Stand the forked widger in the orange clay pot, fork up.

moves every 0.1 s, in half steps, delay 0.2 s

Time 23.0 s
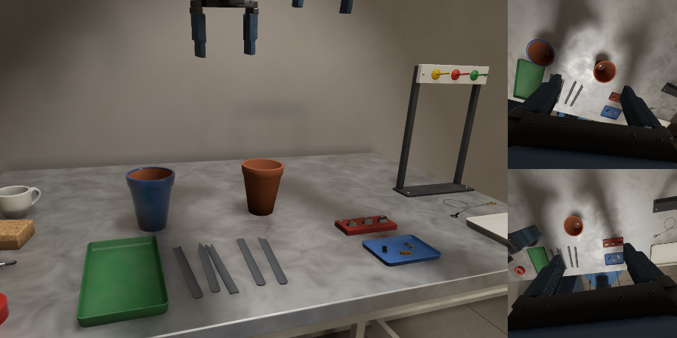C516 R533479448494599508594503535094e580452384 L488501441503599511586492551094e505468361

hold
R500504500 L500504500
R500516500e500518500 L500516500e500518500
R500532500e500536500 L500532500e500536500
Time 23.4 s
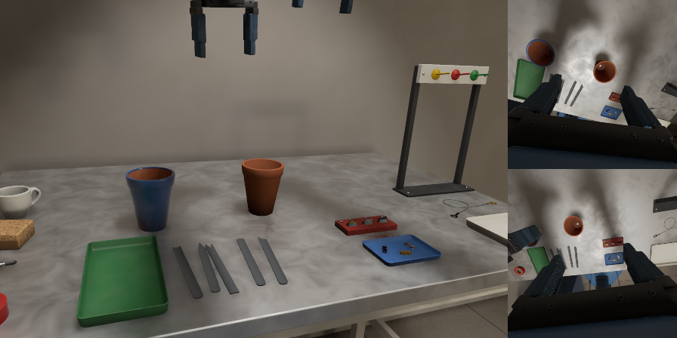C516 R533479448494599508594503535094e580452384 L488501441503599511586492551094e505468361

R500544500e500544500 L500544500e500544500
R500552500e501546497 L500550500e501544497
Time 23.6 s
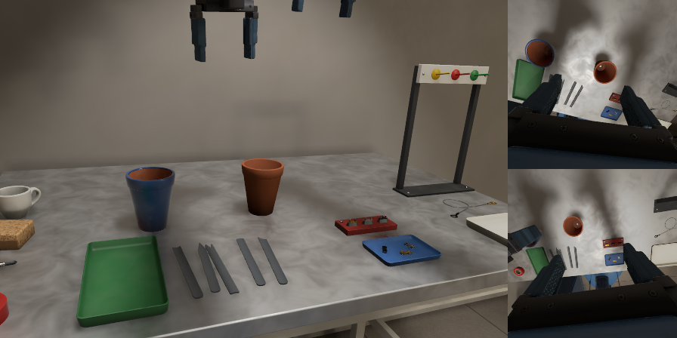C516 R533482448494599508594503535094e580453384 L488504441503599511586492551094e505469361

R500550500e501544497 L500550500e501544497
R500542500e500542500 L500542500e500542500
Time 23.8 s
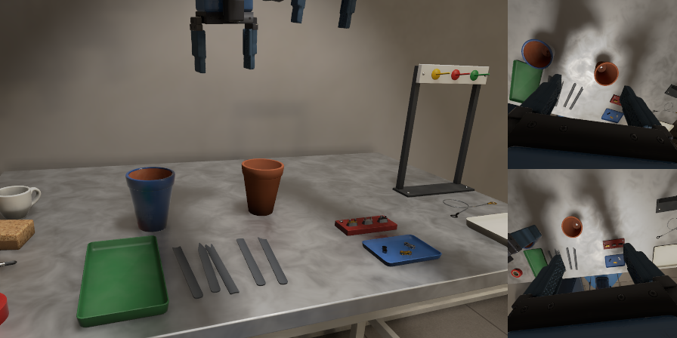C516 R533487448494599508594503535094e580458384 L488510441503599511586492551094e505474361

R501538497e500542500 L501538497e500542500
R501540497e500542500 L501540497e500542500
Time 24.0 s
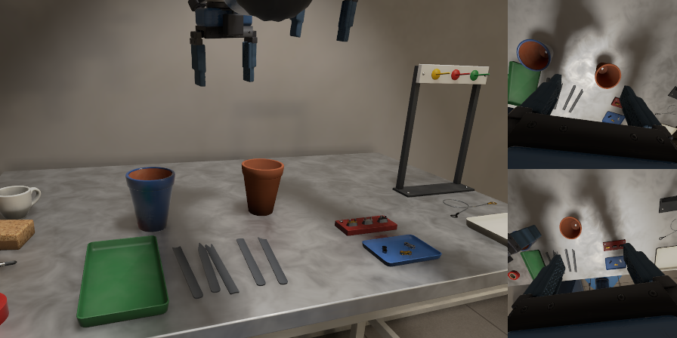C516 R532493448494599508594503535094e581463384 L488515441503599511586492551094e505479361

R500534500e498538501 L500536500e500540500
R500522500e497530504 L500522500e499532503
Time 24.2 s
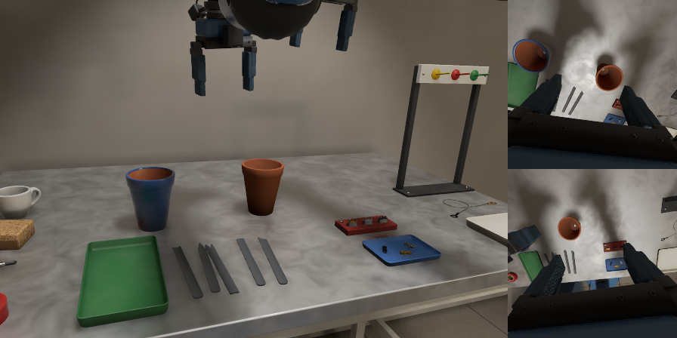C516 R533497448494599508594503535094e581468384 L488520441503599511586492551094e505484361

hold
hold
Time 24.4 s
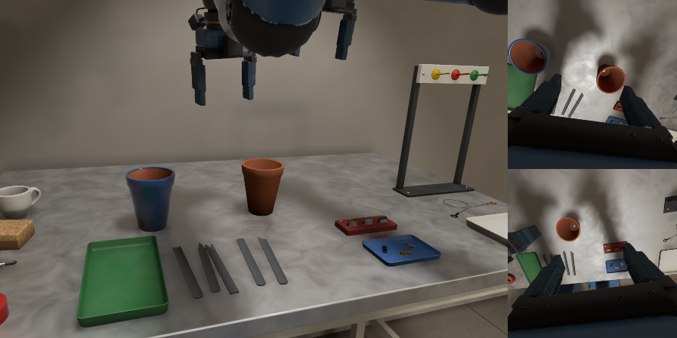C516 R533501448494599508594503535094e580473384 L488524441503599511586492551094e505489361

hold
hold
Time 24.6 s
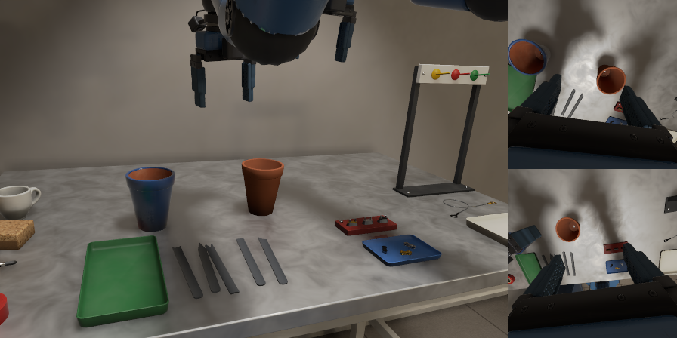C516 R532501448494599508594503535094e580474384 L488524441503599511586492551094e505491361

hold
L501510479504500503460
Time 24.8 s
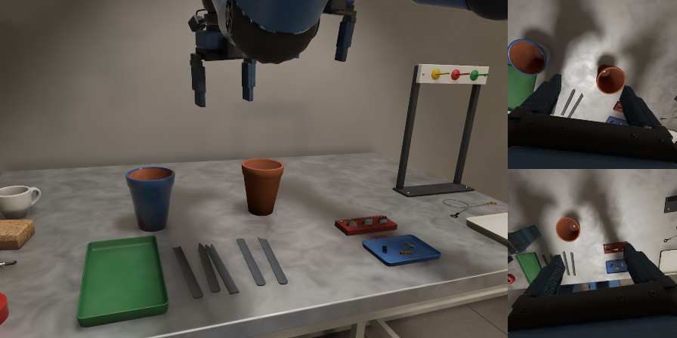C516 R533501448494599508594503535094e580474384 L488524441503599511586492551094e505490361

L501520454508502507460
L501534434511502508460
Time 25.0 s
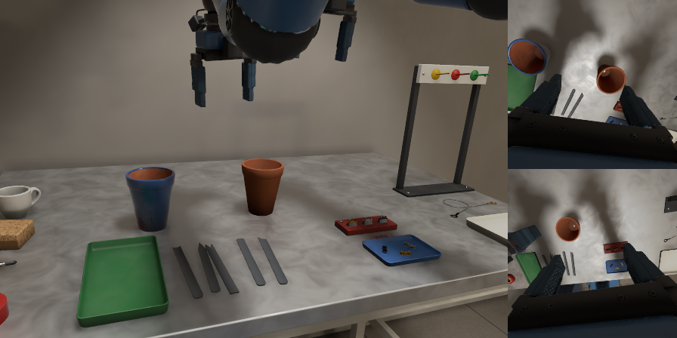C516 R533501448494599508594503535094e580474384 L488524441502599512586492551094e505490361

L503542419512502510460
L504550417513502511460
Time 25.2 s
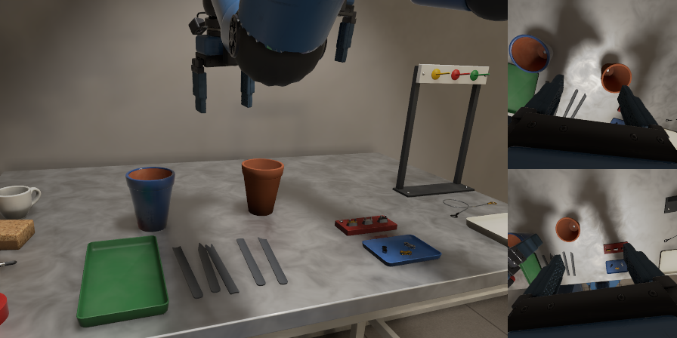C516 R533501448494599508594503535094e580474384 L488527435499599516586493550080e507496356

L503556419512502510468
L503564424510502511500
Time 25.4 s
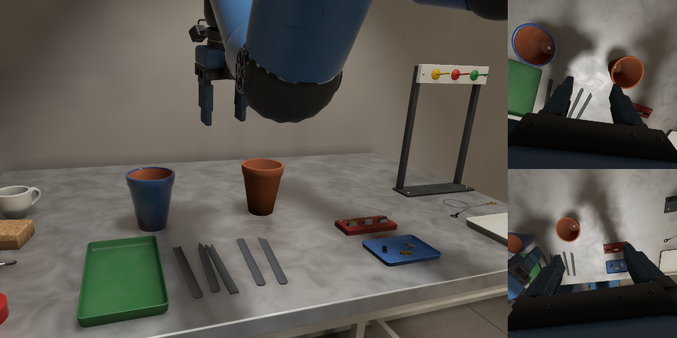C516 R533501448494599508594503535094e580474384 L488532426496598520587493549054e509504345

L501568429510502511500
L500572435510502511500
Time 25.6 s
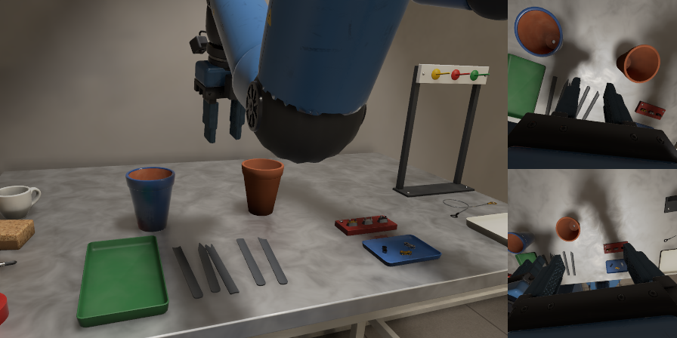C516 R533501447494599508594503535094e580474384 L488538417492596525588494548032e512510334

L500576439512502510500
L497580447512502510500
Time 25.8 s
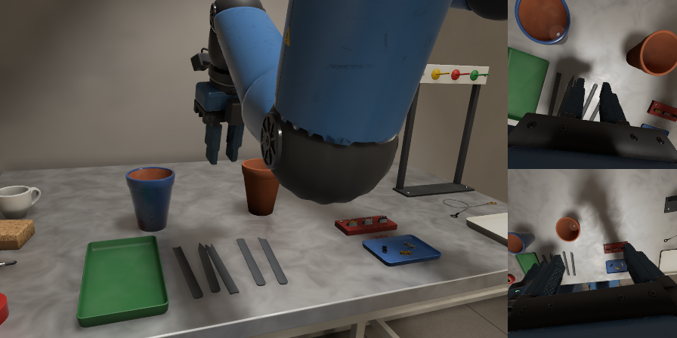C516 R533501448494599508594503535094e580474384 L488546409489595529588496547027e515515322

L495582455510502511500
L495570469509500509500
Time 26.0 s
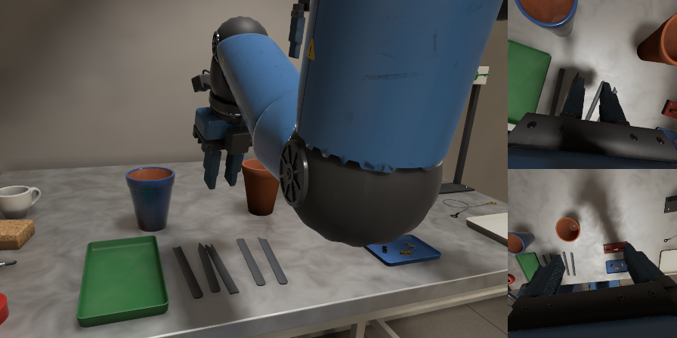C516 R533501448494599508594503535094e580474384 L488555403485593533589497546027e518518311

L496552484507500505500
L497526495
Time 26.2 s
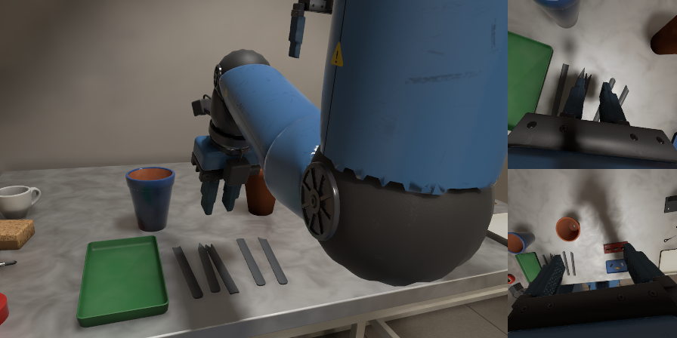C516 R533501447494599508594503535094e580474384 L488564398482591537589499546027e521518302

L499508498501500502500
hold
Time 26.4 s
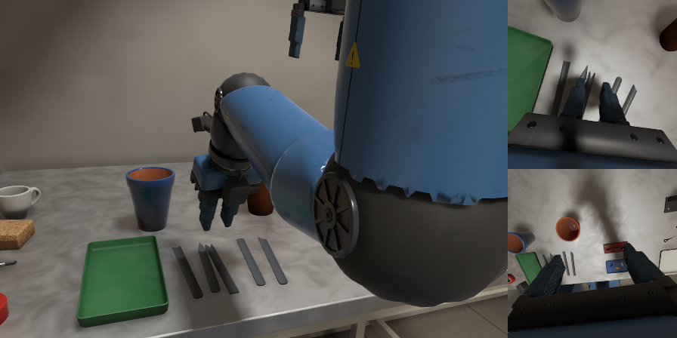C516 R533501448494599508594503535094e580474384 L487569397481590539589499546027e522519298

hold
L499516523
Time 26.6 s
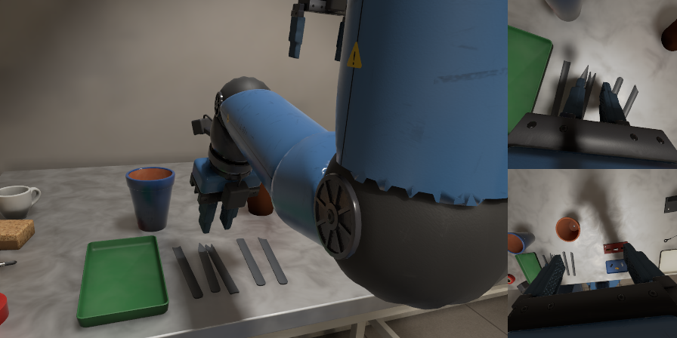C516 R533501448494599508594503535094e580474384 L487569397480590539589500546027e522519297

L497536547
L497544554
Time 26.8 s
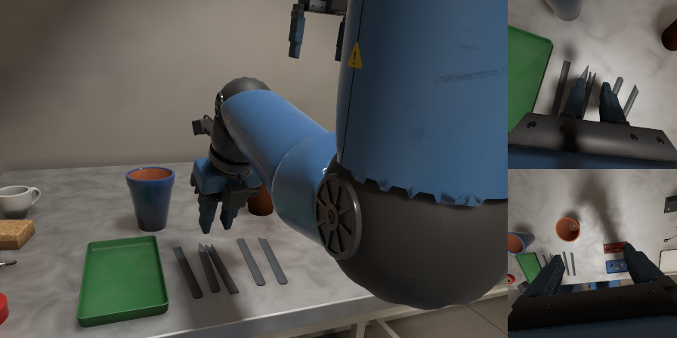C516 R533501448494599508594503535094e580474384 L487570397480590539589500546027e522519297

L496544547
L496532531
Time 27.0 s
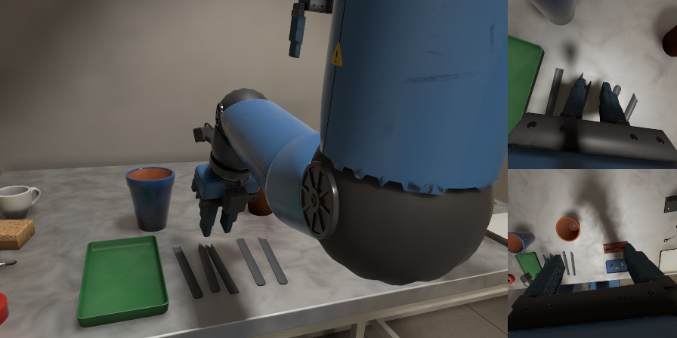C516 R533501447494599508594503535094e580474384 L487574403480590539589500546027e521518302

L498518513
L493506499
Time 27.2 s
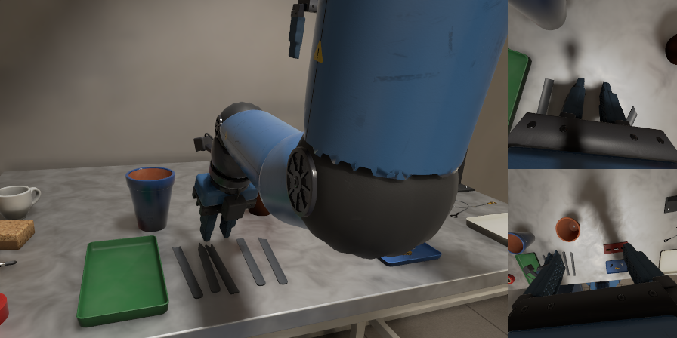C516 R532501448494599508594503535094e580474384 L486579408480590539589500546027e519518308

L486502491
L481502490
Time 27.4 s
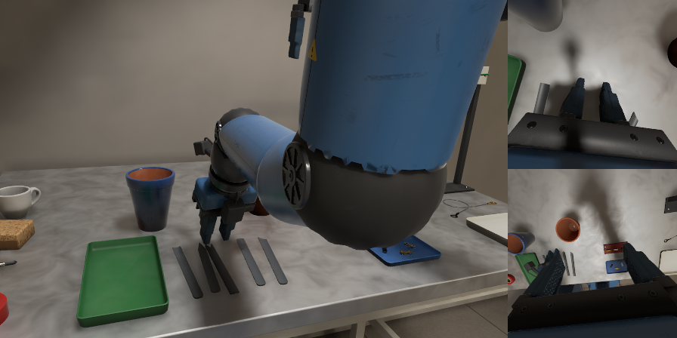C516 R533501448494599508594503535094e580474384 L486581409480590539589500546027e519518310

L479502491
L490502485
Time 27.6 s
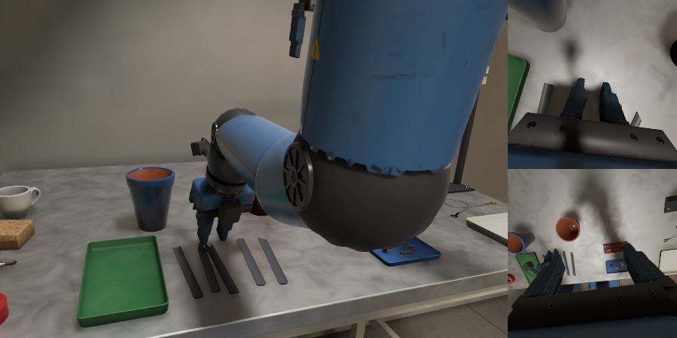C516 R533501447493599508594503535094e580474384 L484581408480590539589500545026e518518310

L501502479
L511502474
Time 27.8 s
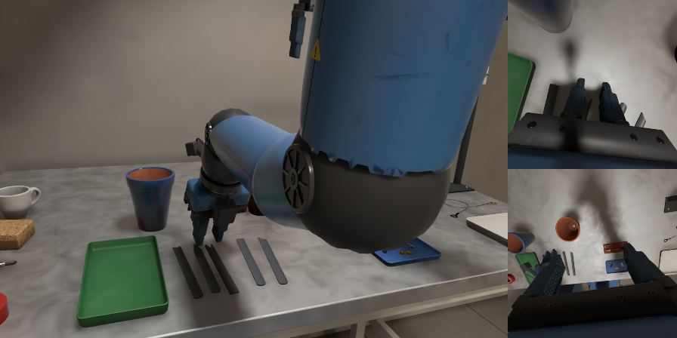C516 R533501448494599508594503535094e580474384 L482581407480590539589500546027e518518309

L516502474
L511502483
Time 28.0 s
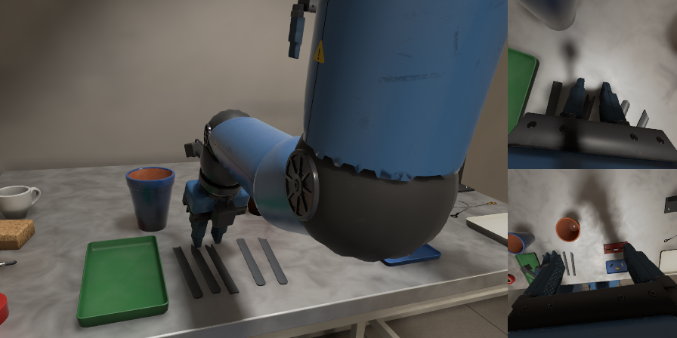C516 R532501448494599508594503535094e580474384 L483581405480590540589500545027e519518307

R502498499 L505502493
hold
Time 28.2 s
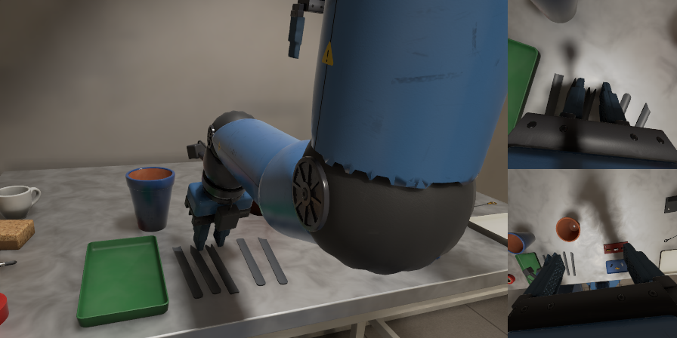C516 R532501448494599508594503535094e580474384 L484581403480590540589500546027e520518304

L502502499499500498474
hold
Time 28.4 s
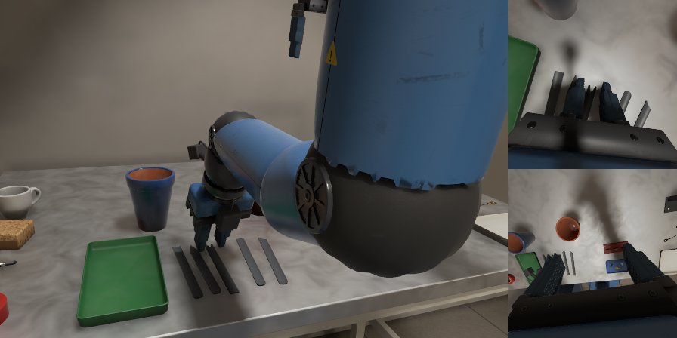C516 R533501447494599508594503535094e580474384 L484581403480590539589500546027e520518304

hold
L502502499500500500500
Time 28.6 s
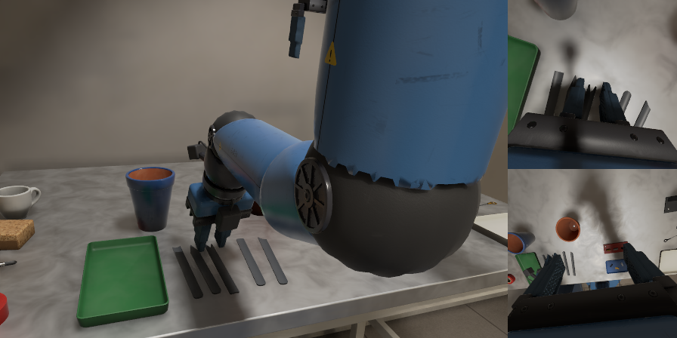C516 R533501448494599508594503535094e580474384 L484581403480590539589500546026e520518304

hold
hold
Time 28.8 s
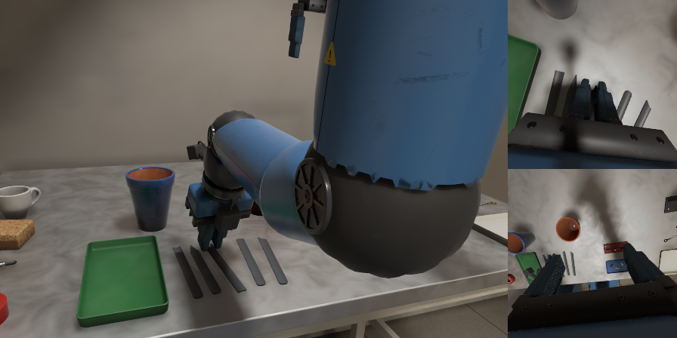C516 R532501448494599508594503535094e580474384 L484581402480590539589500546013e520518304

hold
L501502502
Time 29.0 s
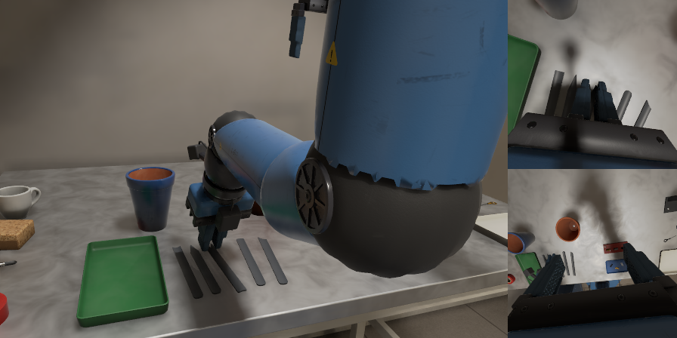C516 R533501448494599508594503535094e580474384 L484581402480590539589500546013e520518304

hold
R500500500
hold
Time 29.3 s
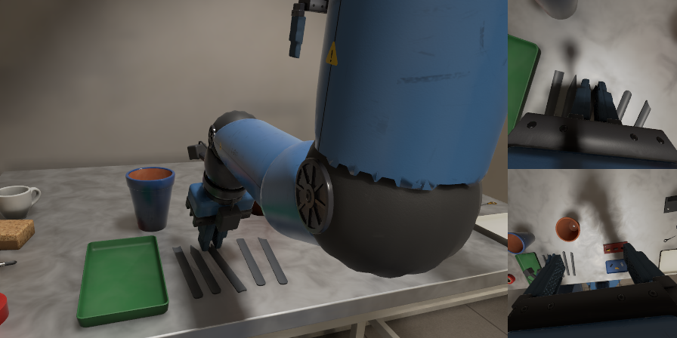C516 R533501448494599508594503535094e580474384 L484581402480590539589500546013e520518304

L500498500
L501484502503500501500
L501462506507500505500
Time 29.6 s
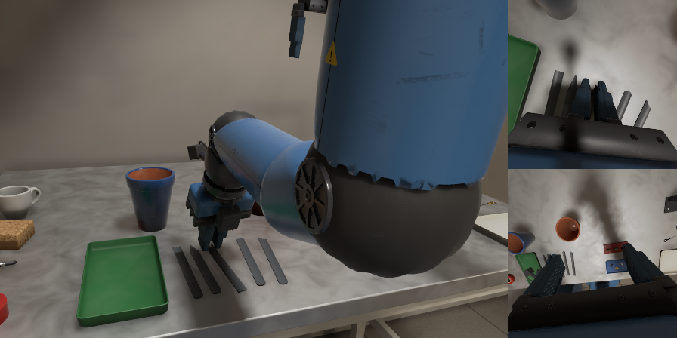C516 R533501448494599508594503535094e580474384 L484581402480590539589500546013e520518304

L503432514516500510500
L505408522525500514500
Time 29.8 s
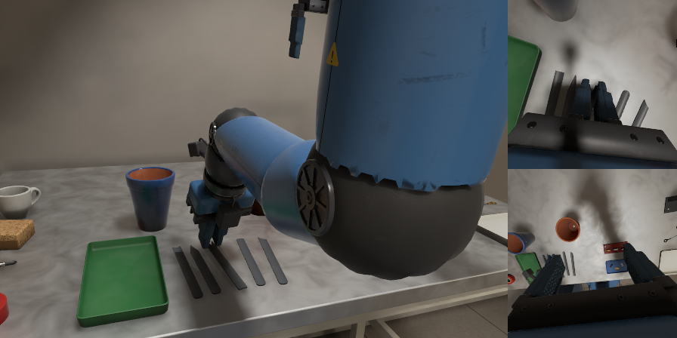C516 R533501448494599508594503535094e580474384 L485578403479589540589500546013e520518303

L508402532529498516500
L511406539529498516500
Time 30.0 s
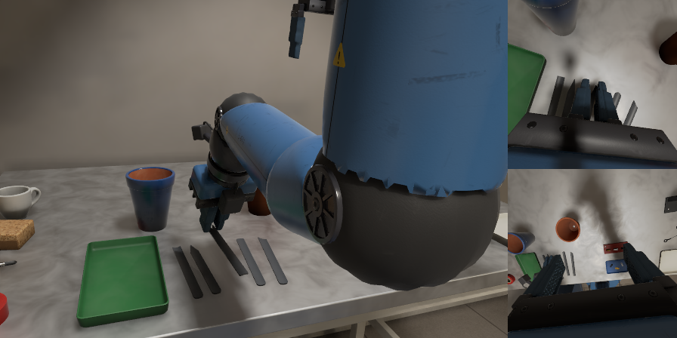C516 R533501448494599508594503535094e580474384 L485570405476585547589500546013e521519301

L514414544530498518500
L516420548532498517500
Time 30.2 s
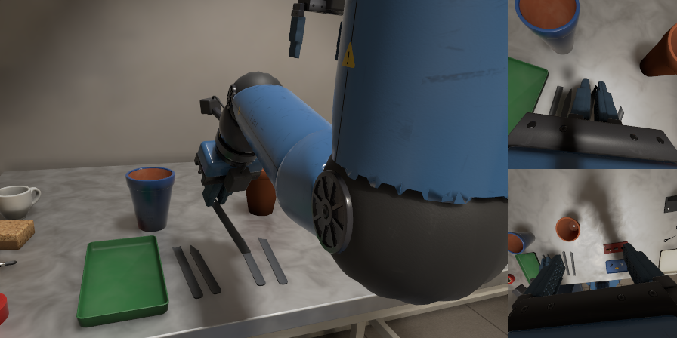C516 R533501447494599508594503535094e580474384 L486559408470577556588501547013e522519298

L518424552532498517500
L520430551532498517500
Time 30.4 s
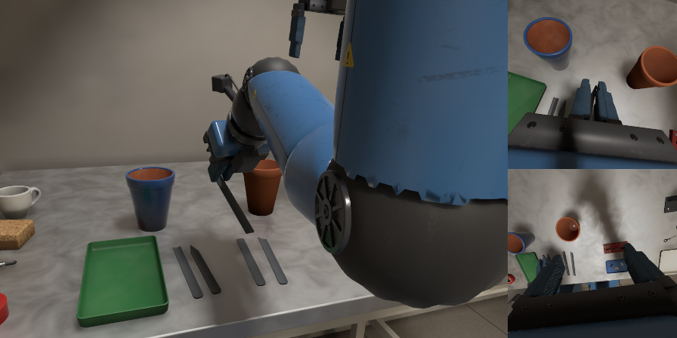C516 R533501448494599508594503535094e580474384 L488550413464568564588502547013e522519298

L521436552532498517500
L521440552532498517500
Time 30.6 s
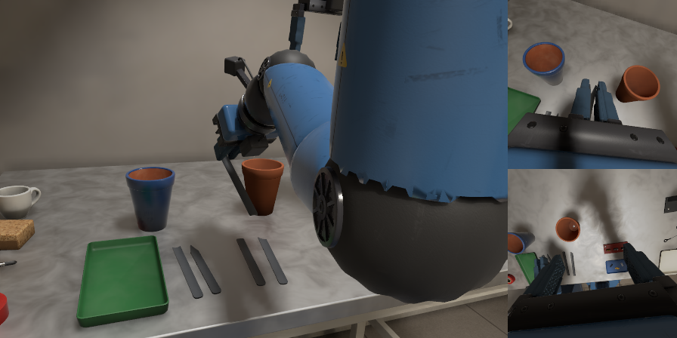C516 R533501448494599508594503535094e580474384 L490541419460558571587502548013e522519298

L521444552532498517500
L522448551530498518500
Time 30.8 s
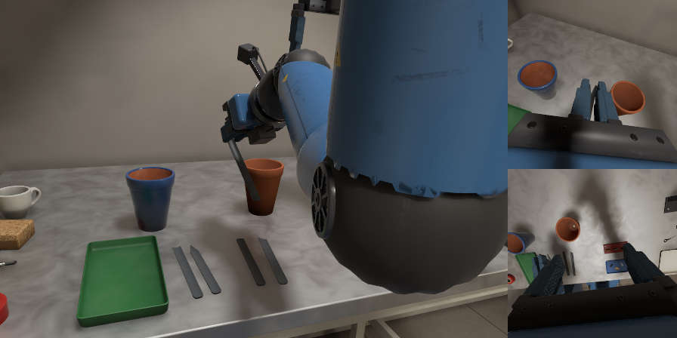C516 R533501448494599508594503535094e580474384 L492534425455546577587502549013e522519300

L522452551529498516500
L522458550531500516500
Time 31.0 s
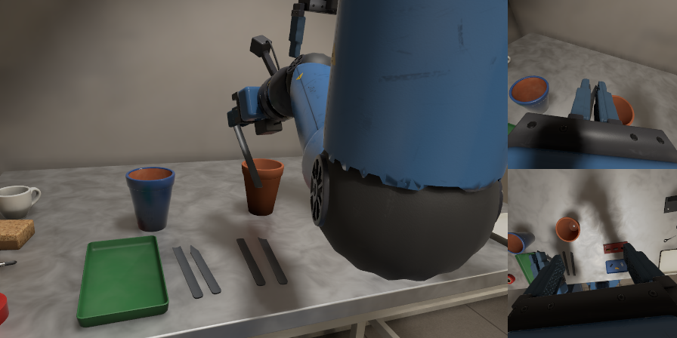C516 R533501448494599508594503535094e580474384 L494528431452533581586502550013e522518303

L521462548532500517500
L521466545532498517500
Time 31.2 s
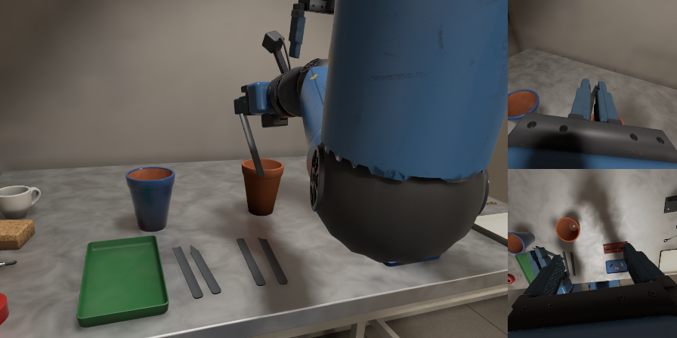C516 R533501448494599508594503535094e580474384 L497523437450521584586501551013e522518307

L521470543532498517500
L521474541529500516500
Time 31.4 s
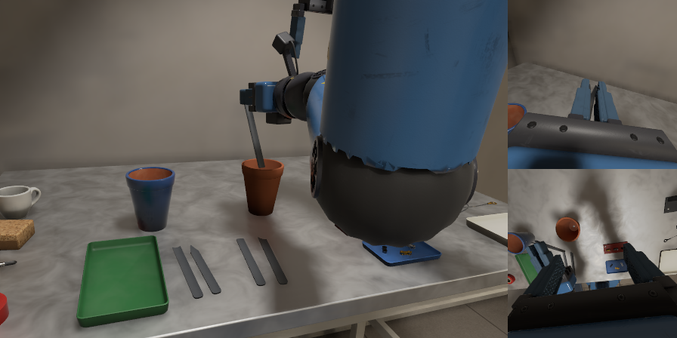C516 R533501448494599508594503535094e580474384 L499519442448507585586501552013e523518311

L517482532523500513500
L512488523516500510500
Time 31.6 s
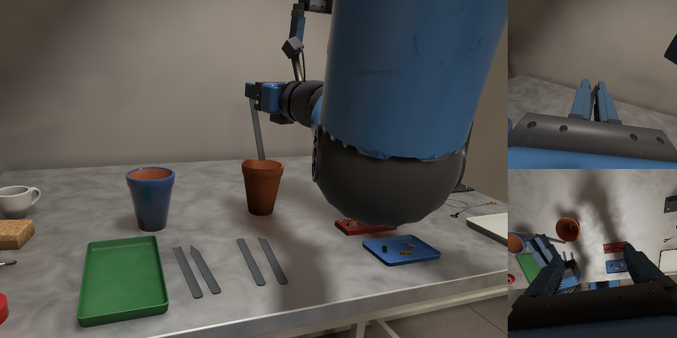C516 R533501448494599508594503535094e580474384 L501516447448494585585500552013e524517316

L508492511510500506500
hold
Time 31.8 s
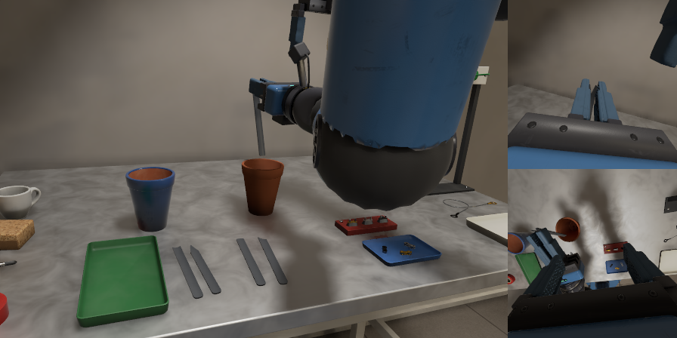C516 R533501448494599508594503535094e580474384 L503515450448485584585500552013e525515321

L499500498
hold
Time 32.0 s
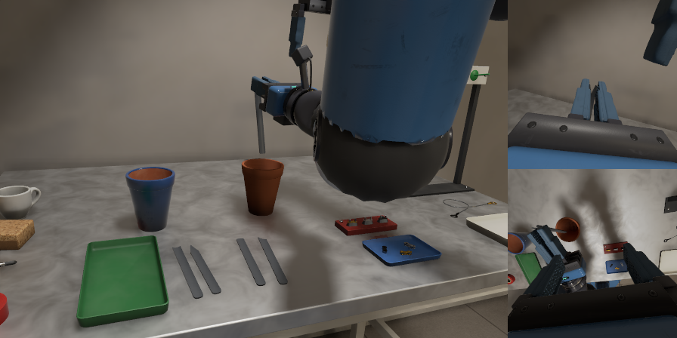C516 R533501448494599508594503535094e580474384 L504514451449481584585500552013e525515323

L499504498
L501528497
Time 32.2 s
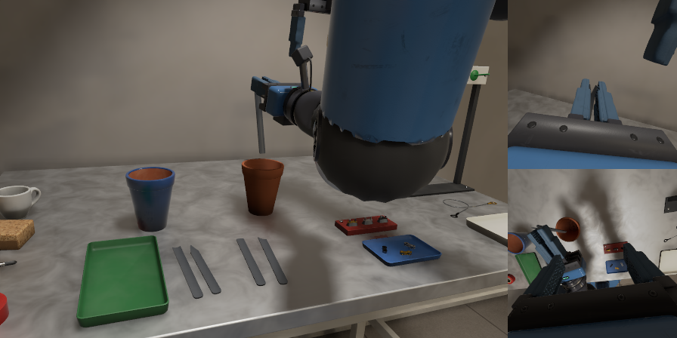C516 R533501448494599508594503535094e580474384 L504514451449481584585500552013e525515323

L503558496
L504582495
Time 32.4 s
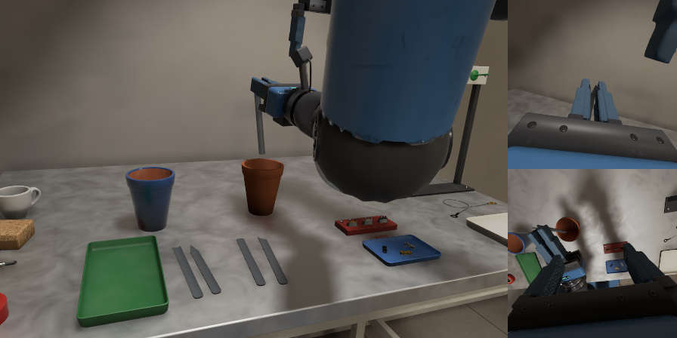C516 R533501448494599508594503535094e580474384 L504515451449482584585500552013e525515323

L503594494
L503588494
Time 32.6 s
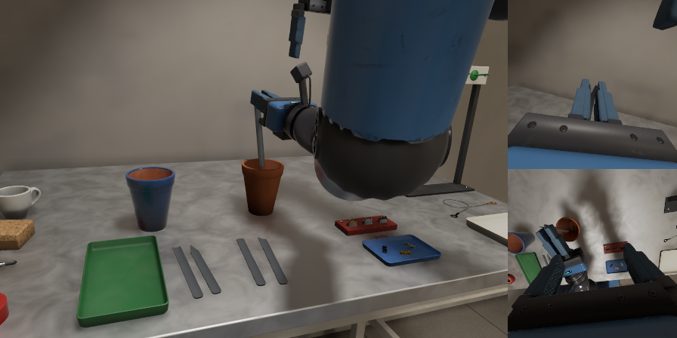C516 R533501448494599508594503535094e580474384 L504523451449481584585500552013e525515324

L503578496
L502556499
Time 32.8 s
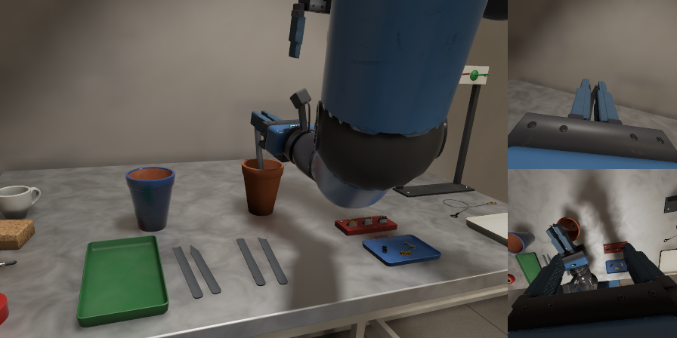C516 R533501448494599508594503535094e580474384 L504534450449481584585500552013e526514327

L502534499
L501514497
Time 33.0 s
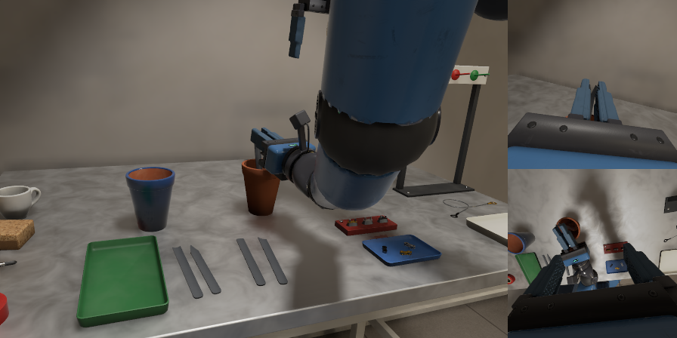C516 R533501448494599508594503535094e580474384 L505542450449481584585500552013e526512331

L499504498
hold
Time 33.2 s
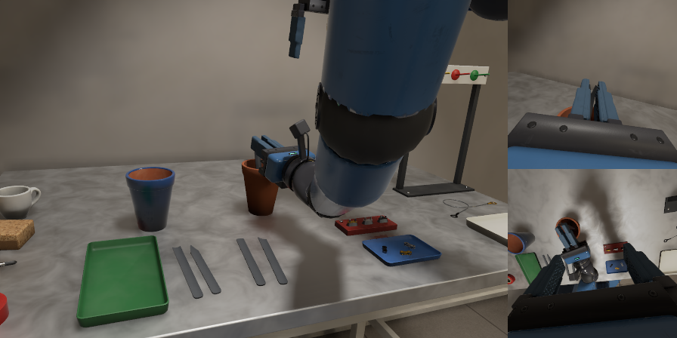C516 R533501448494599508594503535094e580474384 L505545449449481584585500552013e527511335

hold
L500498500500500500510
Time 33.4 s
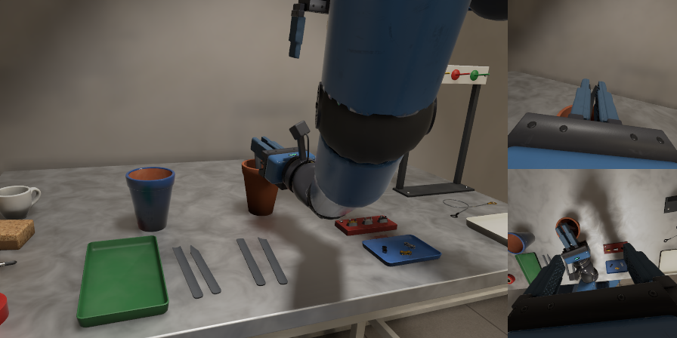C516 R533501448494599508594503535094e580474384 L505545449449482584585500552013e527510335

hold
hold
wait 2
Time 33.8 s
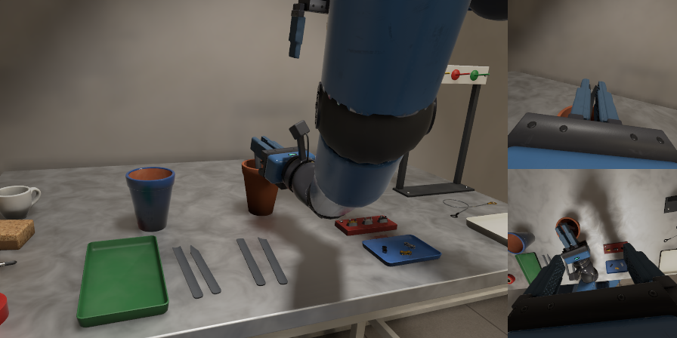C516 R533501448494599508594503535094e580474384 L505545449449482584585500552013e527510335

hold
L501498497500500500507
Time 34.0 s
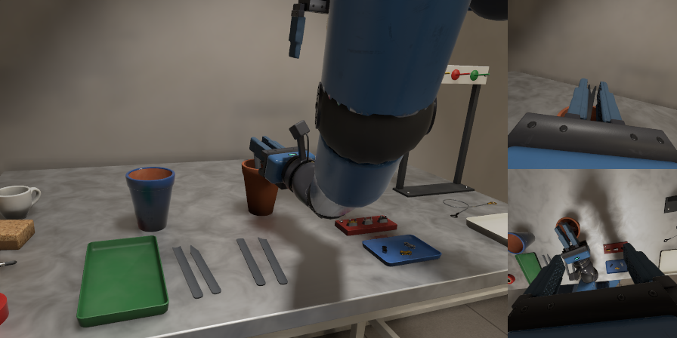C516 R533501448494599508594503535094e580474384 L505545449449482584585500552023e527510335

L508494485
L518488470500500500510
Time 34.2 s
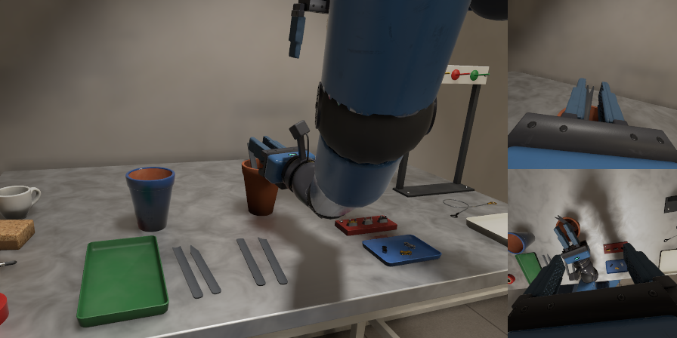C516 R533501448494599508594503535094e580474384 L505545449449482584585500552023e527510335

L530478450
L540470434500500500508
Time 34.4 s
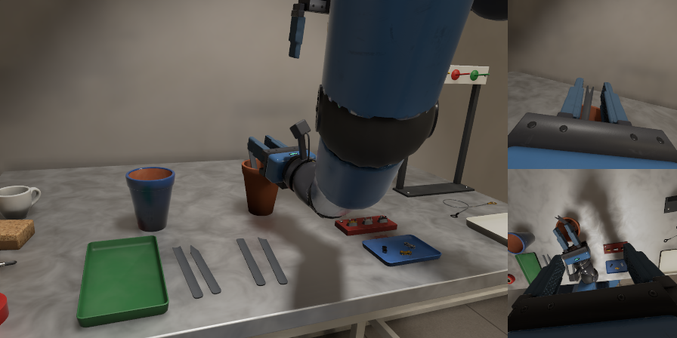C516 R533501448494599508594503535094e580474384 L506544448449482584585500552030e527511332

L545468427
L544468429
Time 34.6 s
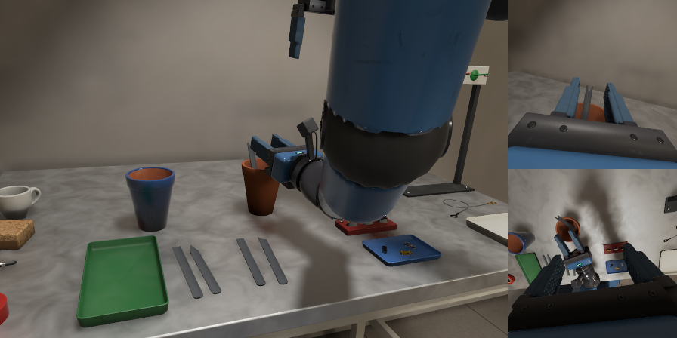C516 R533501448494599508594503535094e580474384 L509542443449482584585500552040e527514325

L536474443
L523482458
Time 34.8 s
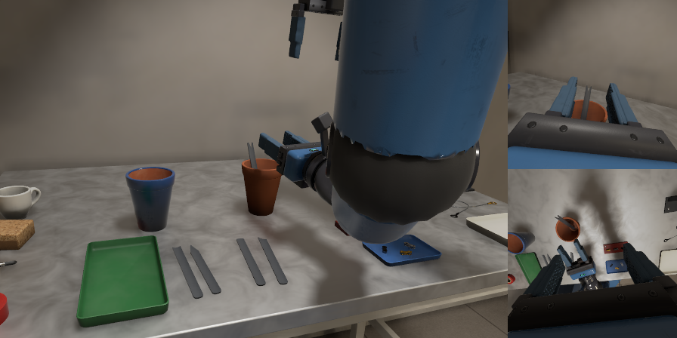C516 R533501448494599508594503535094e580474384 L514539435449482584585500552048e526517315

L512490480
L503496494503500501503
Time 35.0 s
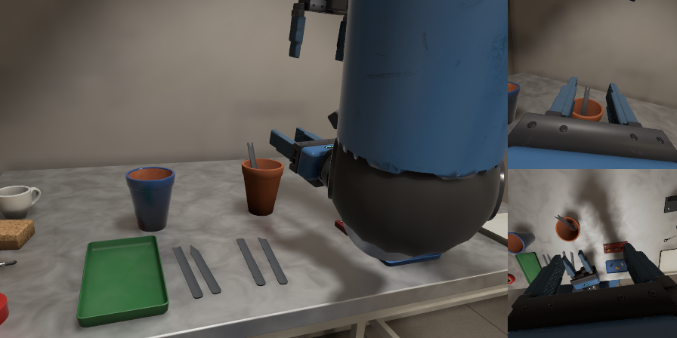C516 R533501447494599508594503535094e580474384 L518536428449482584585500552048e525518308

hold
hold
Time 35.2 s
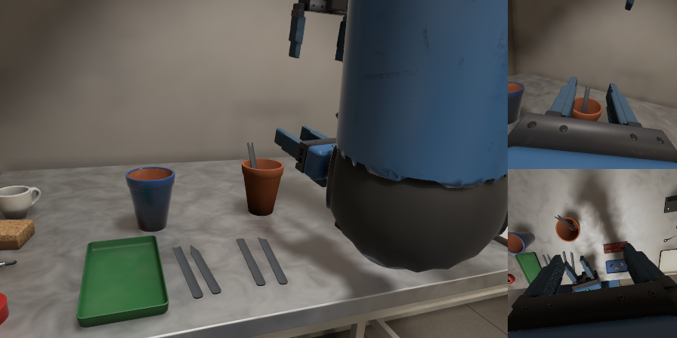C516 R533501448494599508594503535094e580474384 L519535425448482584585500552048e525518305

hold
hold
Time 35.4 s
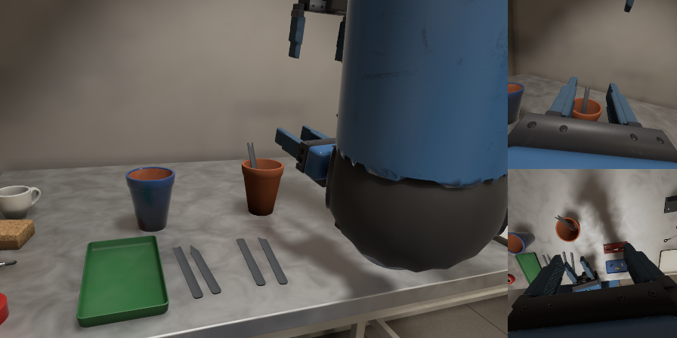C516 R533501448494599508594503535094e580474384 L519534425449481584585500552049e525518305

hold
hold
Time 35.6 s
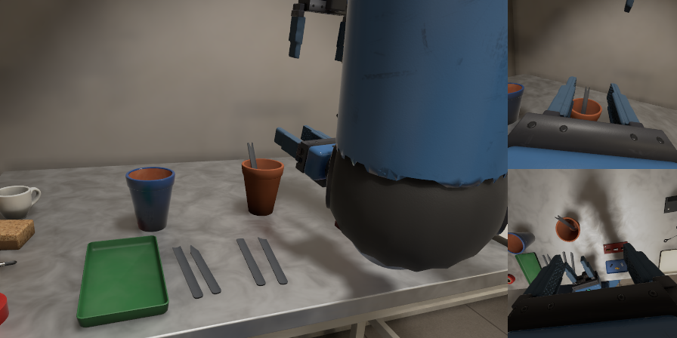C516 R533501448494599508594503535094e580474384 L519534425449481584585500552051e525518305

hold
hold
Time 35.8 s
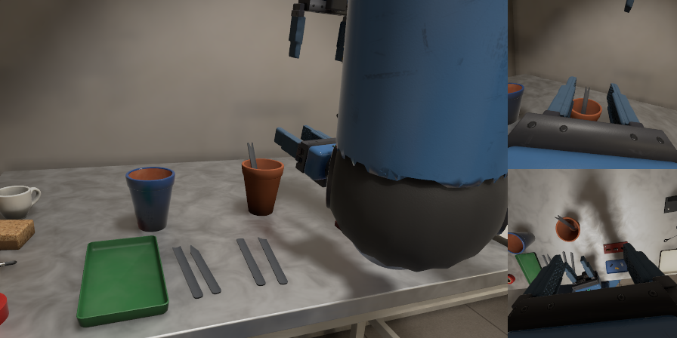C516 R533501448494599508594503535094e580474384 L519534425449481584585500552051e525518305

hold
hold
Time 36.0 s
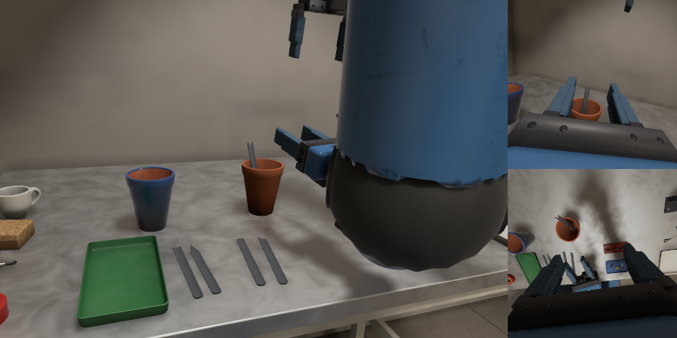C516 R533501448494599508594503535094e580474384 L519534425449481584585500552051e525518305

hold
hold
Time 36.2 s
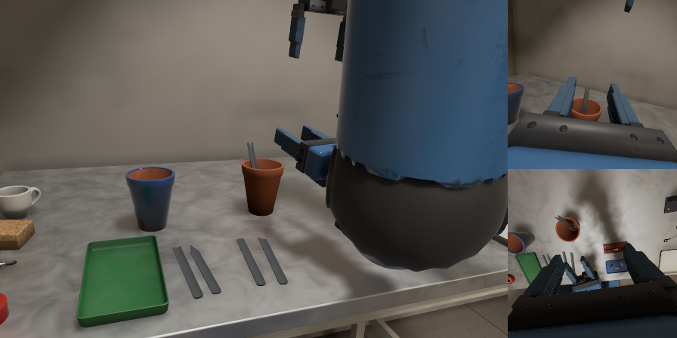C516 R533501448494599508594503535094e580474384 L519534425449481584585500552051e525518305

done
